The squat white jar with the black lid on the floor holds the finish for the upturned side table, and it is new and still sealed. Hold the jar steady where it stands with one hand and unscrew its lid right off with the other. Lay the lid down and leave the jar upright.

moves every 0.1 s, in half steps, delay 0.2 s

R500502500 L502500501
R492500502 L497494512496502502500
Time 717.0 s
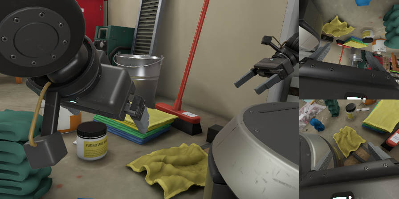C515 R576528412424564489489505599110e679446421 L482529328517564575405491529110e461421270

R477496503 L491486530492504505500
R463490503 L485474552486508508500
R452484506 L479468569482512510500
R442476507 L473460582479514511500
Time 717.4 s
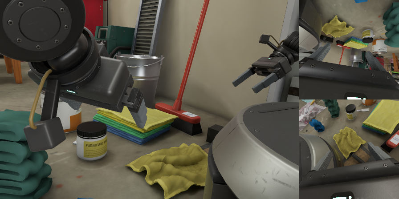C515 R573528412424565489489505599110e678446421 L481528332517567573405490531110e459419271

R435472510 L472458588477514511500
R430466511 L473456591477516511500
R432462512 L473456591477516511500
R433460510 L471456590477516511500
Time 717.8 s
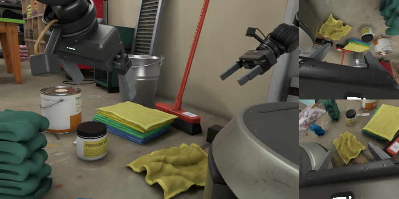C515 R561522413424565489489505599110e671446424 L476520348518578560410489541110e451410279

R432460508 L471454590476516513500
R430458507 L472456588476516513500
R433456506 L470456587474516512500
R434456504 L470456587474514512500
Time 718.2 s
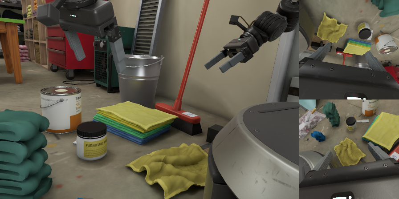C515 R547514415424565489489505599110e661445427 L470510366516588545416488553110e446406289

R436454505 L469454589474514512500
R437454504 L472456588474516512500
R438452502 L472456588474516512500
R442456500 L473458587476516513500
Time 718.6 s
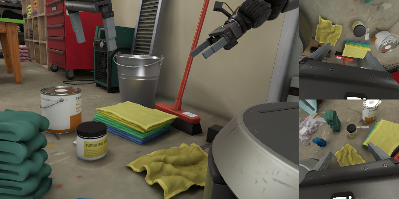C515 R533504417424565489489505599110e650442431 L463501384512595529423491563110e444409307

R447458498 L474458585476514513500e516480631
R454460498 L475460579477514511500e517462625
R462466498 L479464569478512510500e522452614
R467470496 L482470557483510508500e522452595
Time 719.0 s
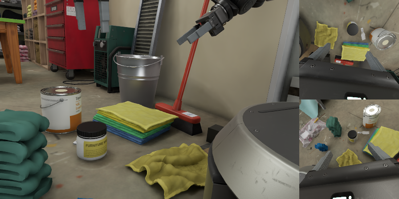C515 R521494416424565489489505599110e638438434 L456491404505599510431496573110e447405341

R473476498 L485476547487508506500e522460572
R483484497 L490484531492506505500e515476544
R492494498 L496492514495502504500
R498500499
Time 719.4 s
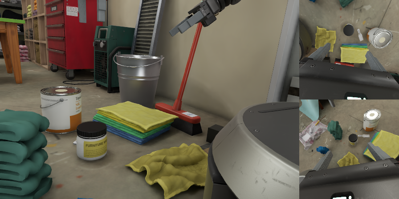C515 R515489416424565489489505599110e633436434 L453486413501600501436500577110e451397356

hold
hold
L503502499
hold
R503502499 L504502500
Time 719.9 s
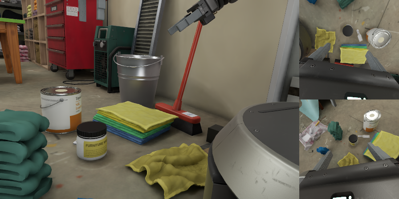C515 R514488416424565489489505599110e632435434 L452485414500600500436500577110e453396359

R504504500 L505502499
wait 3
R500504500 L503504499
R500510500e479506496 L503508499e494514487
R501518498e479516496 L503518499e494522487
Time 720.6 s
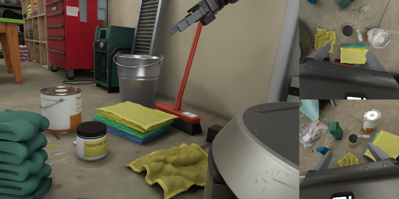C515 R515488416424565489489505599110e632436434 L453485414500600500436500577110e453396359

R503528499e479524496 L502526501e494530487
R502536501e479530496 L502534501e496538488
R502544501e479538496 L503542499e496546488
R500550500e478544494 L503550499e496552488
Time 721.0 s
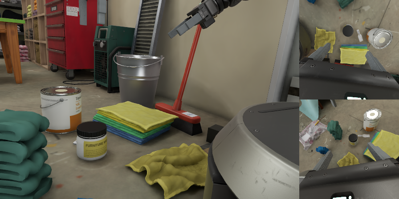C515 R515492416424565489489505599110e632441434 L453489414500600500436500577110e453401359

R500556500e478546494 L503554499e497554489
R500552500e480544495 L502552501e497554489
R502550501e482544496 L502550501e496552488
R502548501e480544497 L502546501e496552488
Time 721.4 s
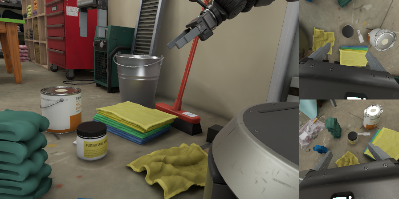C515 R515503416424565489489505599110e632450434 L453500414500600500436500577110e453411359

R502550501e482544496 L503548499e496552488
R500546500e480540497 L503544499e496550488
R500546500e482540496 L501544498e495548490
R500544500e482540498 L501544498e495548490
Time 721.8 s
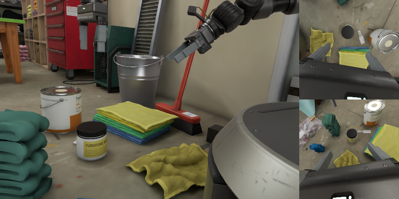C515 R515511416424565489489505599110e632457434 L453508414500600500436500577110e453418359

R503546499e483542497 L502546501e495550490
R503546499e483542497 L502544501e496550491
R502546501e483540497 L502542501e496550491
R500542500e482538498 L503540499e495548490
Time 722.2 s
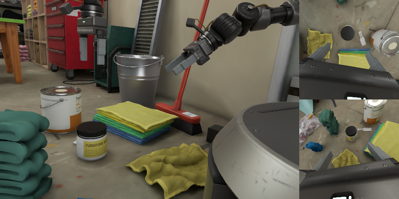C515 R515520416424565489489505599110e631466434 L453517414500600500436500577110e453427359

R500544500e482540498 L503546499e495550490
R500546500e485542498 L501546498e495550490
R500548500e485542498 L501546498e496550491
R501548498e485542498 L502546501e496550491
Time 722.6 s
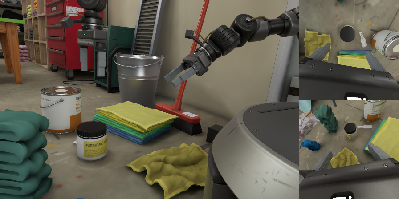C515 R515529416424565489489505599110e631475434 L453526414500600500436500577110e453436359

R503548499e485544498 L502548501e498552492
R502548501e487544499 L502546501e496552491
R502548501e487544499 L503544499e496552491
R500548500e485544498 L503546499e496552491
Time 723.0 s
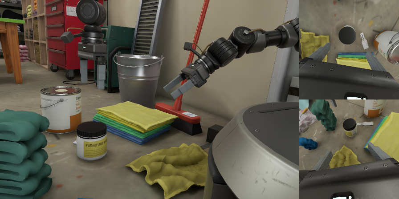C515 R515538416424565489489505599110e631484434 L453535414500600500436500577110e453445359

R500546500e487542499 L503544499e496552491
R500548500e487542499 L501548498e496552491
R500548500e487542499 L500548500e498552492
R500548500e487542499 L500548500e498552492
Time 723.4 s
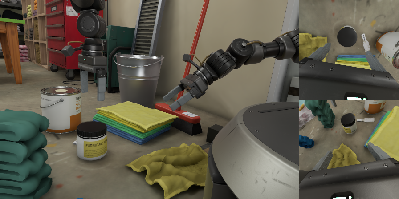C515 R515548416424565489489505599110e631494433 L453544414500600500436500577110e453454359

R500546500e489542498 L502544501e498552492
R502544501e488540500 L503542499e496550491
R500538500e489538503 L503536499e496546491
R500530500e491532504 L501528498e494540491
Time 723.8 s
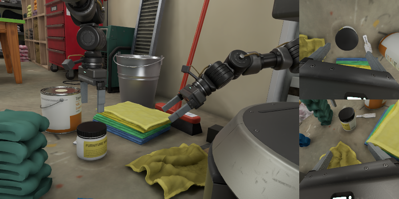C515 R515557416424565489489505599110e631503433 L453554414500600500436500577110e453464359

R500520500e489522503 L500518500e498528492
L500510500
R500504500 L503504499
L503504499
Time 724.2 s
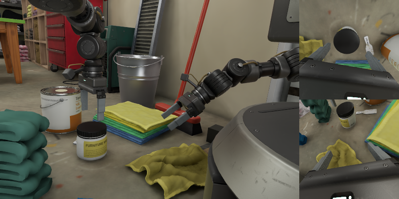C515 R515563416424565489489505599110e631511434 L453560414500600500436500577110e452470358

hold
hold
hold
L503510495500510500500e496502491
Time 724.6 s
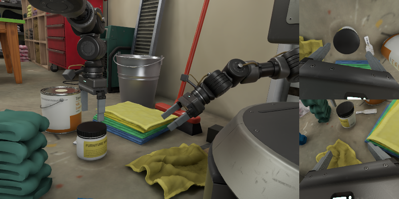C515 R515563416424565489489505599110e631511434 L453560414500600500436500577110e452471359

L504518490500520500500e495500490
L503526488501530498500e494504487
L504530486501532498500
L503538488500526500500
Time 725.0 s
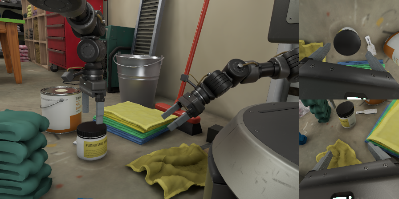C515 R515563416424565489489505599110e631511434 L453562413500600500443500582110e452470358

L502544492500514500500
L502540497
L501530498
L502516501
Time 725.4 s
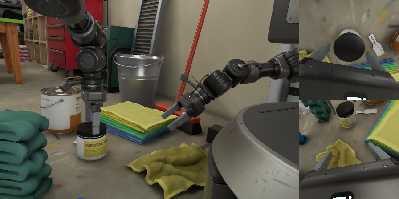C515 R515563416424565489489505599110e631511434 L453571411500600500456500590110e453473358

hold
hold
L500500500500500500460
L500500500500500500460
L500500500500500500460
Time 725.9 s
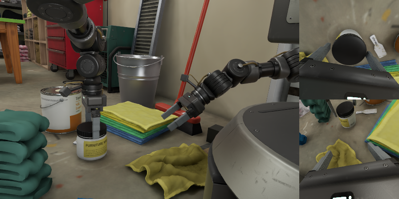C515 R515563416424565489489505599110e631511434 L453573411500600500456500590110e453475358

L501500498500500500460
L501500498500500500490
L501500498500500500490
L502500501500500500490
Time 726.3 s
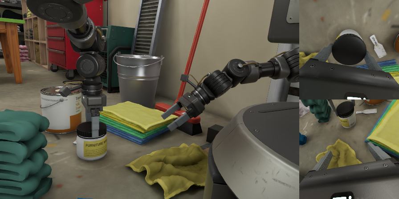C515 R515563416424565489489505599110e631511434 L453573411501600500457500590094e453475358

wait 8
L500504500
L501510498
L502516497
L501520494499500502500
L501524494
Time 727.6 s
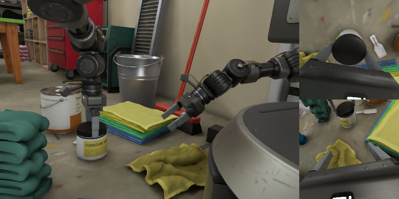C515 R515563416424564489489505599110e631510434 L453573411501600500457500590094e453475358

L502528492
L502530492498492499500
L502530492498482499500
L502528492499468502500
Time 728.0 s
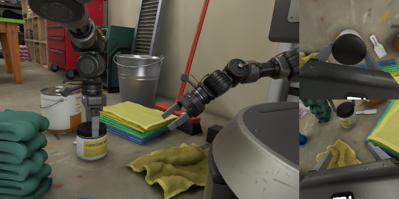C515 R515563416424564489489504599110e631511434 L453573411500600500456500590094e454475358

L502528492499460502500
L502526492497450501500
L502524492498446499500
L504524493498444499500
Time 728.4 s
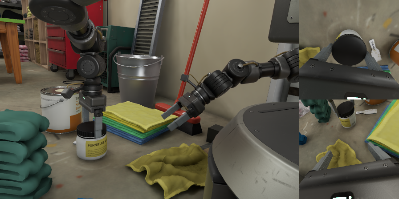C515 R515563416424564489489504599110e631511434 L453574411500600500438500578095e454476358

L502522492498448499500
L504522493499456502500
L502520492499468502500
L503520495500482500500
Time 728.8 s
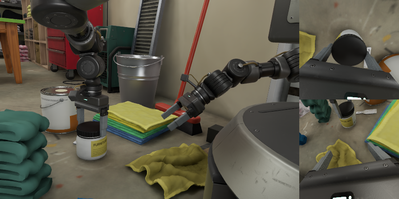C515 R515563416424564489489504599110e631511434 L453574411500600500414500551094e454478357

hold
hold
L502516497500502500500
L503510499500508500500
L502508501500522500500
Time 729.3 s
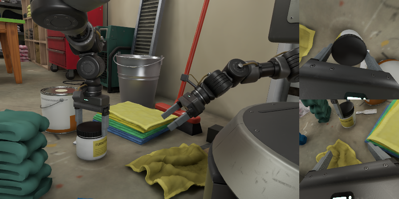C515 R515563416424564489489504599110e631511434 L453574411500600500409500542093e454479357

L502504501500534500500
L501504498500546500500
L502504497500554500500
L502504497500558500500
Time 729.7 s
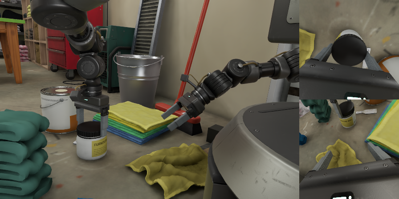C515 R515563416424565489489505599110e631511434 L453574411500600500415500553093e454478357

L501502498500556500500
L501502498500546500500
L501502498500532500514
L500500500500518500500
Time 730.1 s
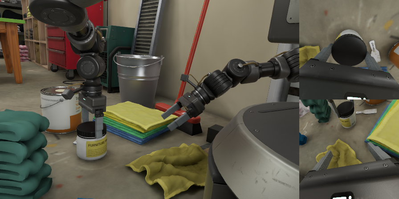C515 R515563416424565489489505599110e631511434 L453574411500600500442500581093e454476358

hold
hold
hold
hold
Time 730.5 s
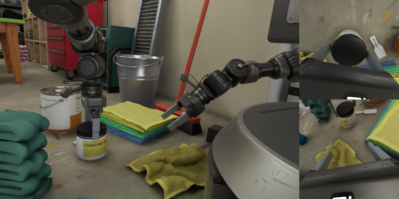C515 R515563416424565489489505599110e631511434 L453574411500600500455500589107e454475358

L503500499
L503492499
L501482498
L500474500500502500500
L500474500500504500500
L500480500
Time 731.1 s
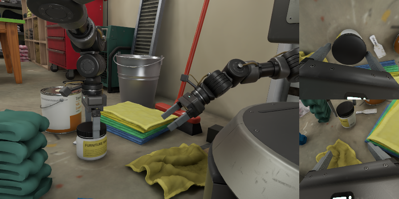C515 R515563416424565489489505599110e631511434 L453571411500600500455500589107e453473358

L500488500500500500472
hold
hold
hold
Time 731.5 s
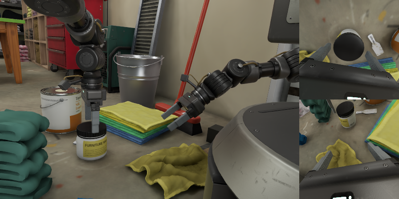C515 R515563416424565489489505599110e631511434 L453568411500600500456500590107e452472357

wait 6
L501502498
hold
hold
L501500498
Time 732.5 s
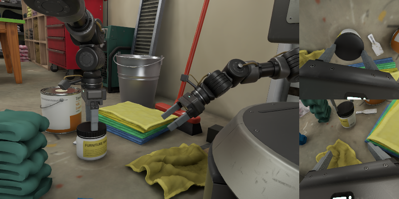C515 R515563416424565489489505599110e631511434 L453568411500600500456500590079e452472357

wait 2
L501508498
L501514498
L502518497
L502522497498502499500
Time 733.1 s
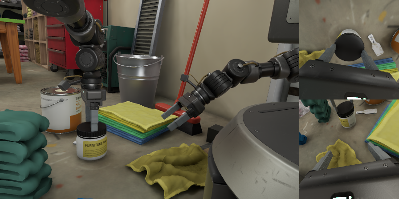C515 R515563416424565489489505599110e631511434 L453569411500600500456500590079e452472357

L501530494
L502538492497500501500
L502546489
L503552488
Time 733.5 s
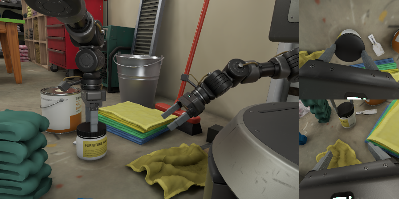C515 R515563416424564489489504599110e631510434 L453569411500600500457500590079e452473357

L503552488496492500500
L503552488496482500500
L503552488497468501500
L504552486497458501500
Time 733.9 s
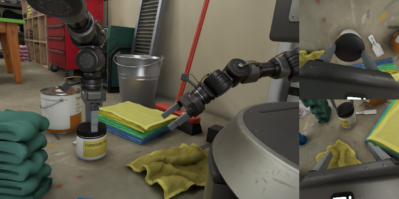C515 R515563416424564489489504599110e631510434 L453569411500600500454500589079e453473358

L506552487496450500500
L506552487497444501500
L507552488498442499500
L507552488498444499500
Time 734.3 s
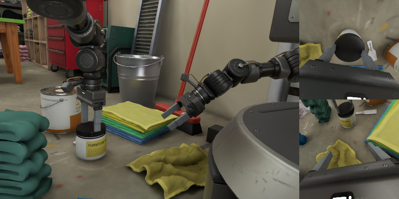C515 R515563416424564489489504599110e631511434 L452569411500600500431500573079e453474357

L506552490497450501500
L505552489496456500500
L506552490496466500500
L507552488497478501500
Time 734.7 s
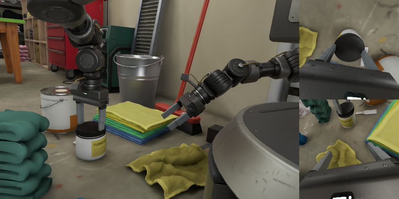C515 R515563416424564489489504599110e631511434 L452569411500600500410500544079e453476356

L507552488497488501500
hold
hold
R494506499499500502460 L505546489497498501500
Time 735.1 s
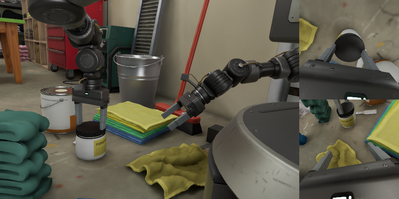C515 R515563416424564489489504599110e631511434 L452569411500600500406500533079e453477356

R483504497501502503460 L504540490498502499500
R474502496500504504460 L505534491498512499500
R468500495500504504465 L506528494497524501500
R462498493500504507500 L510526495497536501500
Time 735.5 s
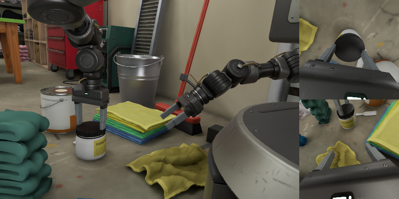C515 R513563415423563490490504599088e630511433 L452569411500600501406500534079e453477356

R455496493502504508500 L515526495498548499500
R449496492501506510500 L516526493498554499500
R444496492500506512500 L516526493498558499500
R442496491502506513500 L516526493498556499500
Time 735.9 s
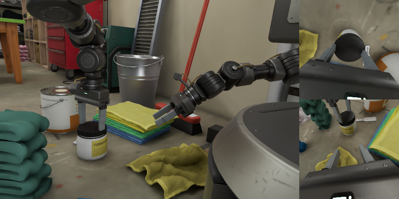C515 R504561414420559493493503600060e625512430 L454569411500600500418500557079e453476356

R446496493503506511500 L516526493498554499500
R451496491502506508500 L516524493498544499500
R458496493502504508500 L513522494498532499500
R460498492502504508500 L509516496498520499500
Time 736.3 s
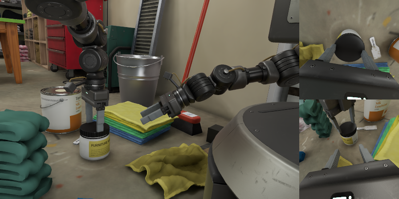C515 R493559413415552497497501600060e616513425 L456569411500600500444500583079e452474357

R465498495500504507500 L507510497
R472498497500504507500 L505504499
R476498497 L505498499500500500500
R479498496500502504500 L504494500
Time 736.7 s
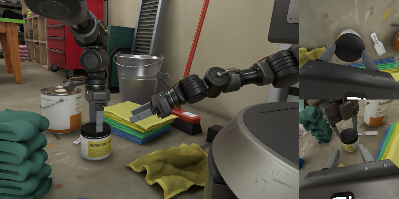C515 R485558411412548499499500600060e610514421 L456569411500600500454500589079e452473357

R483498497500502504500 L502492501
R491502499501502503500
hold
hold
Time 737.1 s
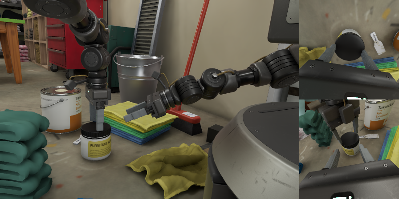C515 R481558411411545501501500600060e606513418 L457567411500600500454500589079e452473357

hold
L501500498
R503508499e491508495 Le495510492
R503518499e491516495 L500500500e494514491
R502528501e491524495 L502500501e492518490
R500530500e489528495 Le492520490
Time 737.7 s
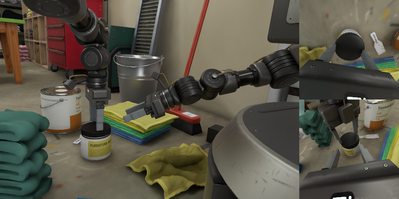C515 R481558411411545501501500600060e606514417 L457567411500600500454500589079e452473357

R500536500e489532495 Le490522489
R501542498e490536496 Le490526489
R500544500e490540496 Le490526489
R500542500e490540496 Le490526489
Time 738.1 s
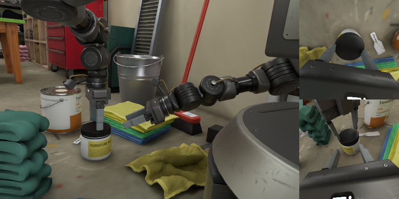C515 R481565411411545501501500600060e606522417 L457567411500600500454500589079e450476356

R500542500e490538496 Le490526489
R500538500e493534496 Le493526489
R500534500e493532496 L500502500e494524491
R500528500e493526496 Le494520491
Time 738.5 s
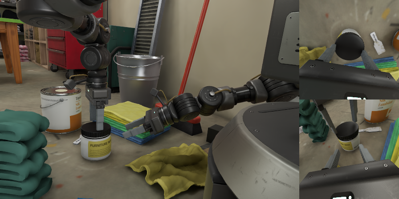C515 R481574411411545501501500600060e606531417 L457567411500600500454500589079e449480355

R503522499e492518498 L503504499
R503514499e494508499
hold
L500502500
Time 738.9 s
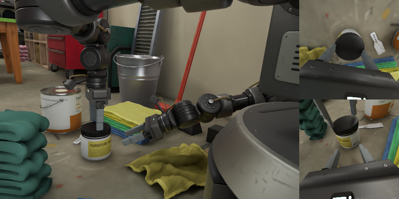C515 R481578411411545501501500600060e606535417 L457567411500600500454500589079e448482355

hold
R500502500
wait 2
Re490488505
Re483476516
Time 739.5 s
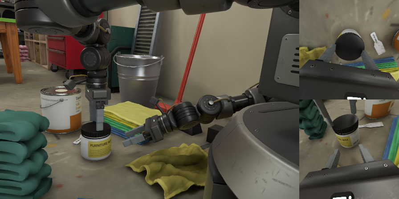C515 R481579411411545501501500600060e606535417 L457567411500600500454500589079e448482355

Re480466521
Re480466521
R496500500500500500496e478470513 L502502501500494500500
R487498502e474478500 L502502501500478500500e498494496
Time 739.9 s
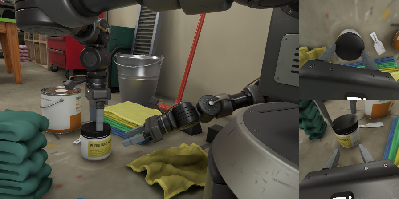C515 R481579411411545501501500600060e605531420 L457567411500600500454500589079e448482355

R478496501 L499502502500458500500e497478498
R474500500 L500504500499436502500e498470499
R472502499 L500506500499426502500e500472504
R471502501 L502506501500428500500e500480504
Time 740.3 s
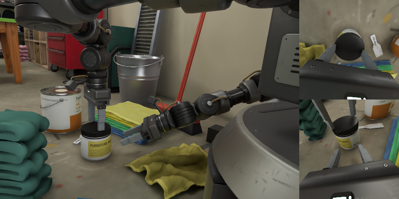C515 R479578411411545501501500600056e601527422 L457568411500600500441500581079e448480356

R472500499 L501506498500444500500
R477498500 L501510498500470500500
R484504500 L500518496
R486502501 L500524496
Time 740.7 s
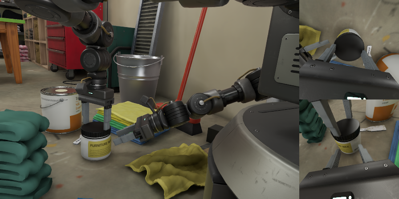C515 R472578411411545501501500600056e595525417 L457568411500600500411500545079e449474357

R488504500 L501532494
R489504498 L501540491497500501500
R491506499 L502546489
R491506499 L503550488
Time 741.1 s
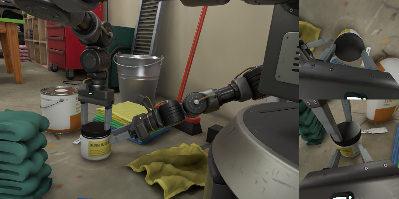C515 R469578411411545501501500600056e591524414 L457569411500600500409500541079e449475357

R493506500 L505552489496500500500
R494506499
R497508501
hold
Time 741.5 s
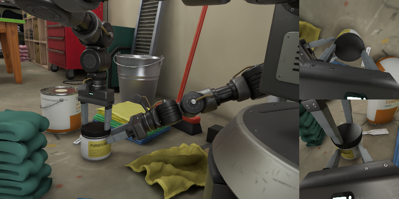C515 R467577411411545501501500600056e589523412 L457569411500600500409500541079e449476357

R500508500
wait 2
R502510501498500499490 L506552487
R502510501498500499490
R502512501498500499490 L507552488
hold
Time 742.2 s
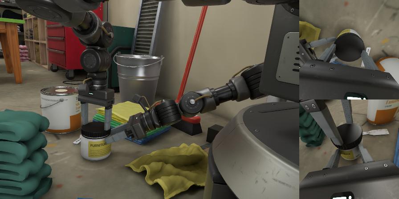C515 R467578411411545501501500600057e588523412 L457569411500600500409500541079e449476358

R497512501501502498492 L510552487
R496510500501502498500
L510552487496494500500
L510552487496486500500
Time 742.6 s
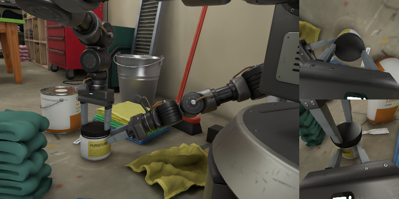C515 R468578411411545501501500600047e589524412 L456569411500600500409500541079e449476358

L512552488498474499500
L512552488498466499500
L511552490496458500500
R493508500 L511552490496454500500
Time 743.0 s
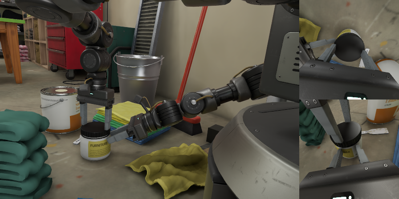C515 R468578411411545501501500600043e589524412 L456569411500600500405500533079e449476357

L511552490497452501500
L511552490497452501500
L511552490497456501500
L511552490496462500500
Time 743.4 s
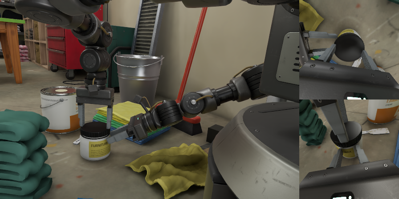C515 R468578411411545500500500600042e589524412 L456569411500600500400500499079e449478356

L511552490496472500500
L511552490496482500500
L511552490497490501500
hold
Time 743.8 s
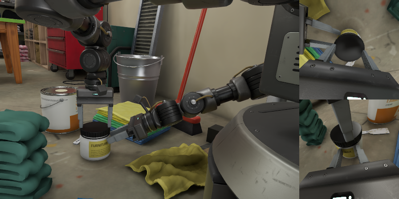C515 R468578411411545500500500600042e589524412 L456569411500600500403500477079e449479356

L512552491496500500500
hold
hold
L511550490496486500500
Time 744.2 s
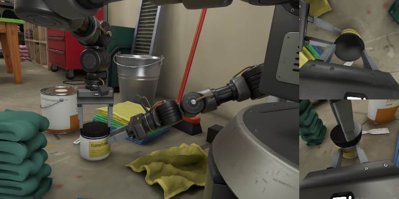C515 R468578411411545500500500600042e589524412 L456569411500600500404500473079e449479356

L510548492496468500500e503518502
L508544491496446500500e502514504
R495508501e484492488 L507542493497430501500e503522499
L507542493497410501500e502526501
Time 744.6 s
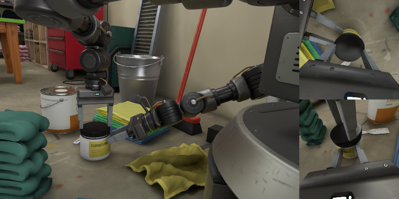C515 R468578411411545500500500600042e589524413 L456569411500600500409500459079e449479356

L507540493497398501500e502524501
R496508502 L507540493497392501500e502526501
L507540493497390501500e502522497
L506540494496390500500e504526498
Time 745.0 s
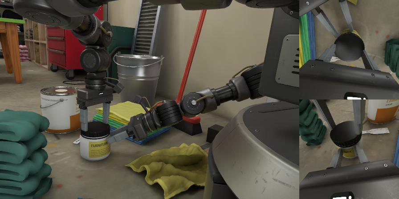C515 R468578411411545500500500600042e589523413 L456568411499600500451500413079e449478356

L506540494497390498500e502524497
L506540494498390499500e500524496
L507540493497392501500e501528498
L507540493497390501500e501524498
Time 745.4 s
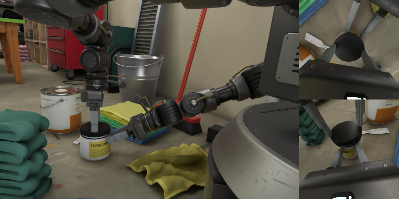C515 R468578411411545500500500600042e589523413 L456568411500600500526500403079e449478356

L505540491498390499500e499526497
L505540491498390499500e499524497
L505540491498390499500e499524497
L505540491497392501500e500530496
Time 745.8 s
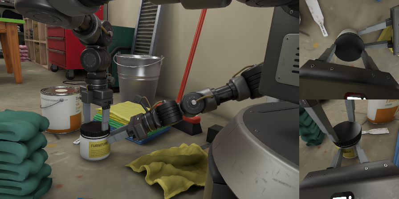C515 R468578411411545500500500600042e589523413 L457568411500600500590500457079e449477357

R495508501 L505540491497394501500e500524496
L505536491497402501500e500522493
R496508502 L504532493497414501500e500522493
L503526495498434499500e498522492
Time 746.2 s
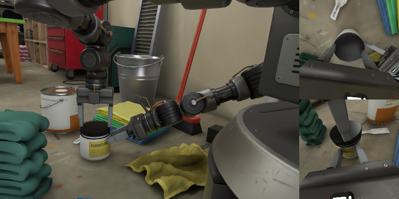C515 R468578411411545500500500600042e589523413 L456568411500600500598500520079e449477357

L503520495498456499500e498512496
R497504501500502500500 L502510497498478499500e498504496
L501504498500494500530e497498498
R499504502 L501500498500504500500e497494498
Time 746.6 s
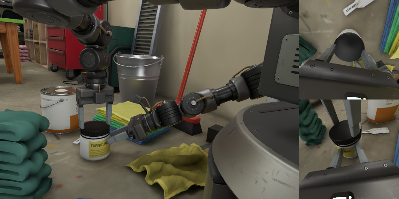C515 R468579411411545500500500600042e589523413 L456568411500600500581500559079e449477356

L503496499500514500500e497492498
L502496501500530500500e498486499
L501498498500550500500
L501500498500572500500
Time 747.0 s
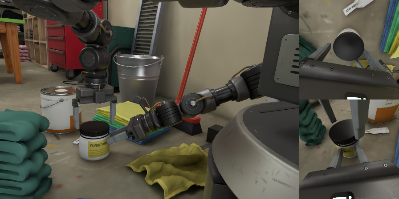C515 R467579411411545501501500600041e589523413 L456567411500600500584500554109e449474357

L501502498498588499500
L502504501500590500500e500492500
L502508501500582500500
L501516498500560500500
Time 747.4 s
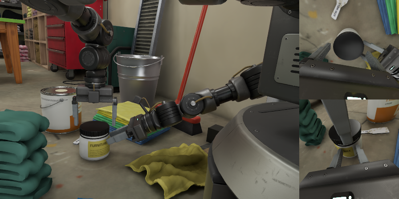C515 R467579411411545501501500600041e589523413 L456567411500600500600500497109e449470358

L500522500500538500500
L502524501500522500500
L502522501499510502460
L501514498499504502460
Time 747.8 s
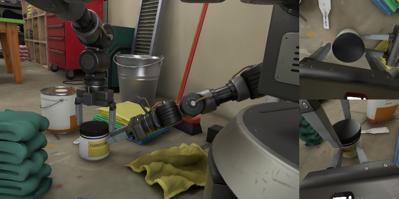C515 R467579411411545501501500600041e589523412 L456570411501600500594500467109e450470359

L501506498500500500460
L503502499501500498460
L503502499500500500490
L503502499500500500490
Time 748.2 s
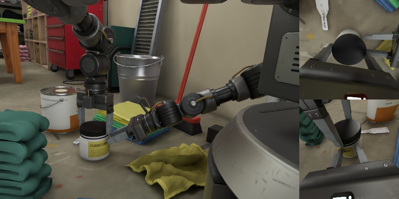C515 R468579411411545501501500600041e589523413 L456572411500600500593500464095e450471359

L503502499500500500490
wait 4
L504506498
L505508499500498500500
R498502499 L507510497500488500500
L507514497498476499500
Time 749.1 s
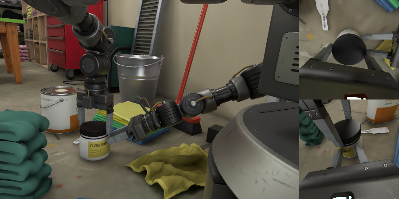C515 R468579411411545501501500600042e589523413 L456572411499600500593501464094e450471359

R497502501 L505514496499460497500
L505514496501444498500
L507512497500426500500
L505510499500414500500
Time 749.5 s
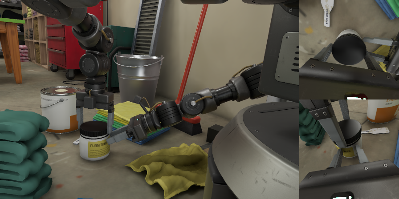C515 R467579411411545501501500600042e589523412 L456572411500600500599500483094e450473359

L505510499500408500500
R499502502 L504508500500406500500
L503506499500414500500
L503506499500426500500
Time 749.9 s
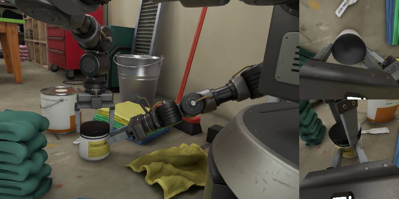C515 R467579411411545501501500600042e589523412 L456572411500600500592500540094e449476358

R500502500 L503504499500446500500e497512493
L502502501500464500500
L502496501500480500500
L502490501
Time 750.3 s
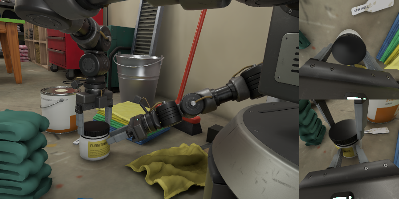C515 R467579411411545501501500600041e589523413 L456572411500600500564500576094e449478357

L503490499
hold
hold
L502484501
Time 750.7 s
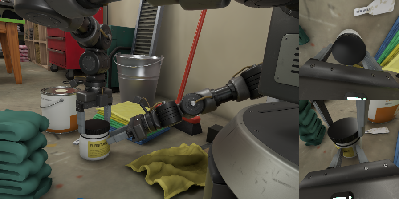C515 R467579411411545501501500600041e589523413 L456570411500600500560500580094e449478357

L496468500
L474462496
L450470490e488472481
L421482487e488478481
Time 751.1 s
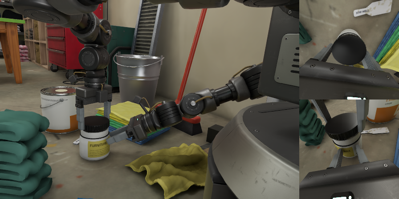C515 R467579411411545501501500600041e589523413 L455566411500600500560500580094e448476356

L402492484e490492482
L392506481e493510489
L397516481e498518499
L422546485e506536513
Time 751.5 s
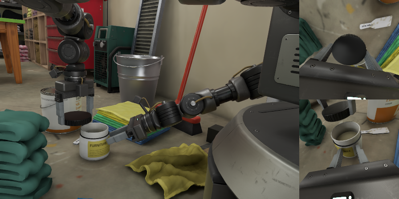C515 R467579411411545501501500600041e589523413 L436564408501600500560500580094e447471353

L450578490e514564520
L474592496
L486590496
L492576498
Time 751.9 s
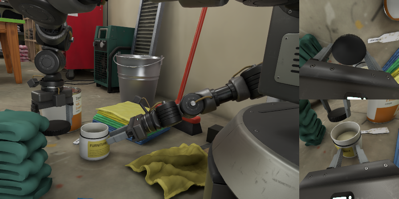C515 R467579411411545501501500600041e589523413 L423576406501600500560500580094e449479357

L495564497
L497548498
L498536499
L501520498
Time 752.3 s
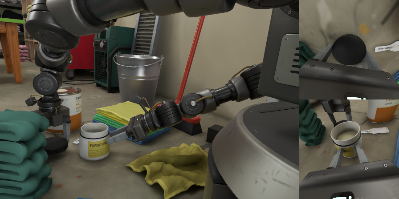C515 R467579411411545501501500600041e589523413 L422589406500600500560500580094e452487360

hold
hold
hold
hold
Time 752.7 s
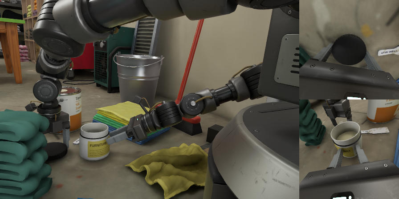C515 R467579411411545501501500600041e589523413 L421592406500600500560500580094e454491362

hold
L503502499
L503506499
L504508498
L504506498
L504506498
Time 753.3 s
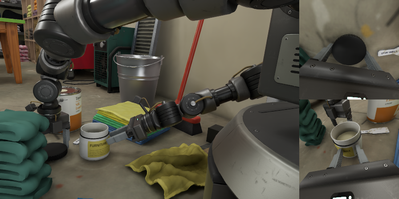C515 R467579411411545501501500600041e589523413 L421593406500600500560500580094e455492362

L504506498
L504508498
L504500498
hold
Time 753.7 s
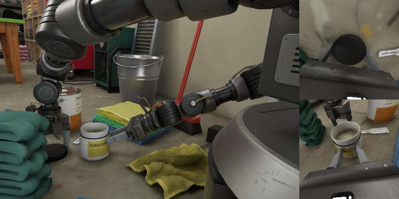C515 R467579411411545501501500600041e589523413 L421594406500600500560500580094e455493363

hold
hold
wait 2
R502500501500500500540 L501500498500500500515
R502500501500500500540
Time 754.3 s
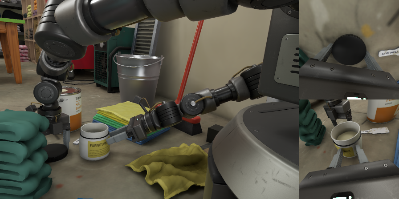C515 R467579411411545501501500600041e589523413 L421594406500600500560500580094e455493363

R500500500500500500540
R501502498500500500540
R501502498500500500540
R503502499500500500539
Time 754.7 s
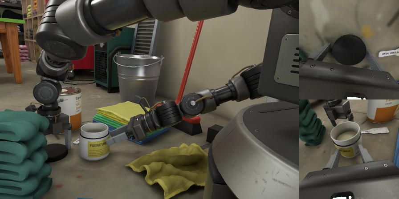C515 R467579411411545501501500600064e589523413 L421594406500600500560500580109e455493363

hold
R500500500
R502500501 L504498498
R513494498 L504486498
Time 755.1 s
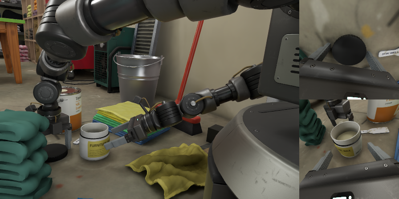C515 R467579411411546501501500600110e589523413 L421594406500600500560500580109e455493363

R528488501 L502472497
R543476498 L501450498
R557470499 L501436498
R562460498 L503428499
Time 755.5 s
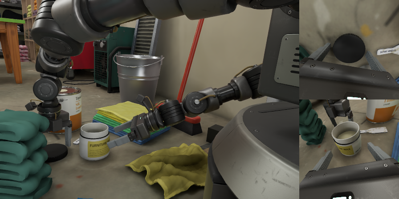C515 R471577411411546501501500600110e592523416 L421590406500600500560500580109e454491362

R561456500 L504428498
R552456499 L503434499
R542464500 L503444499
R526478500 L501468498
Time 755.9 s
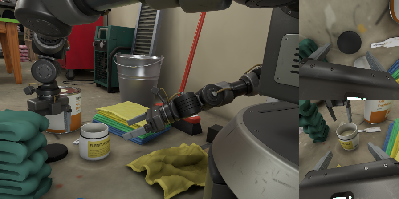C515 R484568411411546501501500600110e607522430 L421574406500600500560500580109e449480356

R512494500 L501488498
hold
hold
L503500499
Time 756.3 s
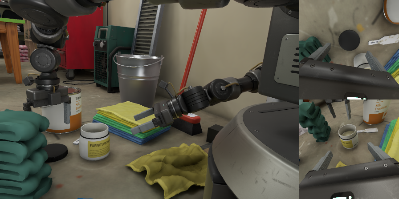C515 R488565411411546501501500600110e610521433 L421570406500600500560500580109e448477356

hold
hold
R498502499
hold
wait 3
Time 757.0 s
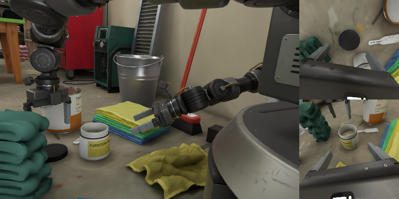C515 R487565411411546501501500600110e609521433 L421570406500600500560500580109e448477356

hold
hold
hold
hold
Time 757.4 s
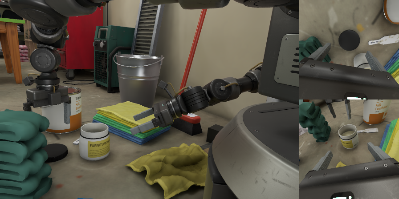C515 R487565411411546501501500600110e609521433 L421570406500600500560500580109e448477356

hold
hold
hold
hold
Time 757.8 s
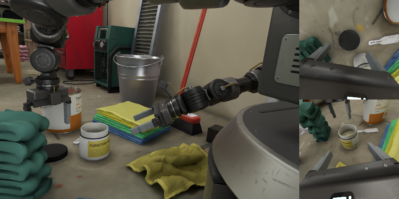C515 R487565411411546501501500600110e609521433 L421570406500600500560500580109e448477356

done
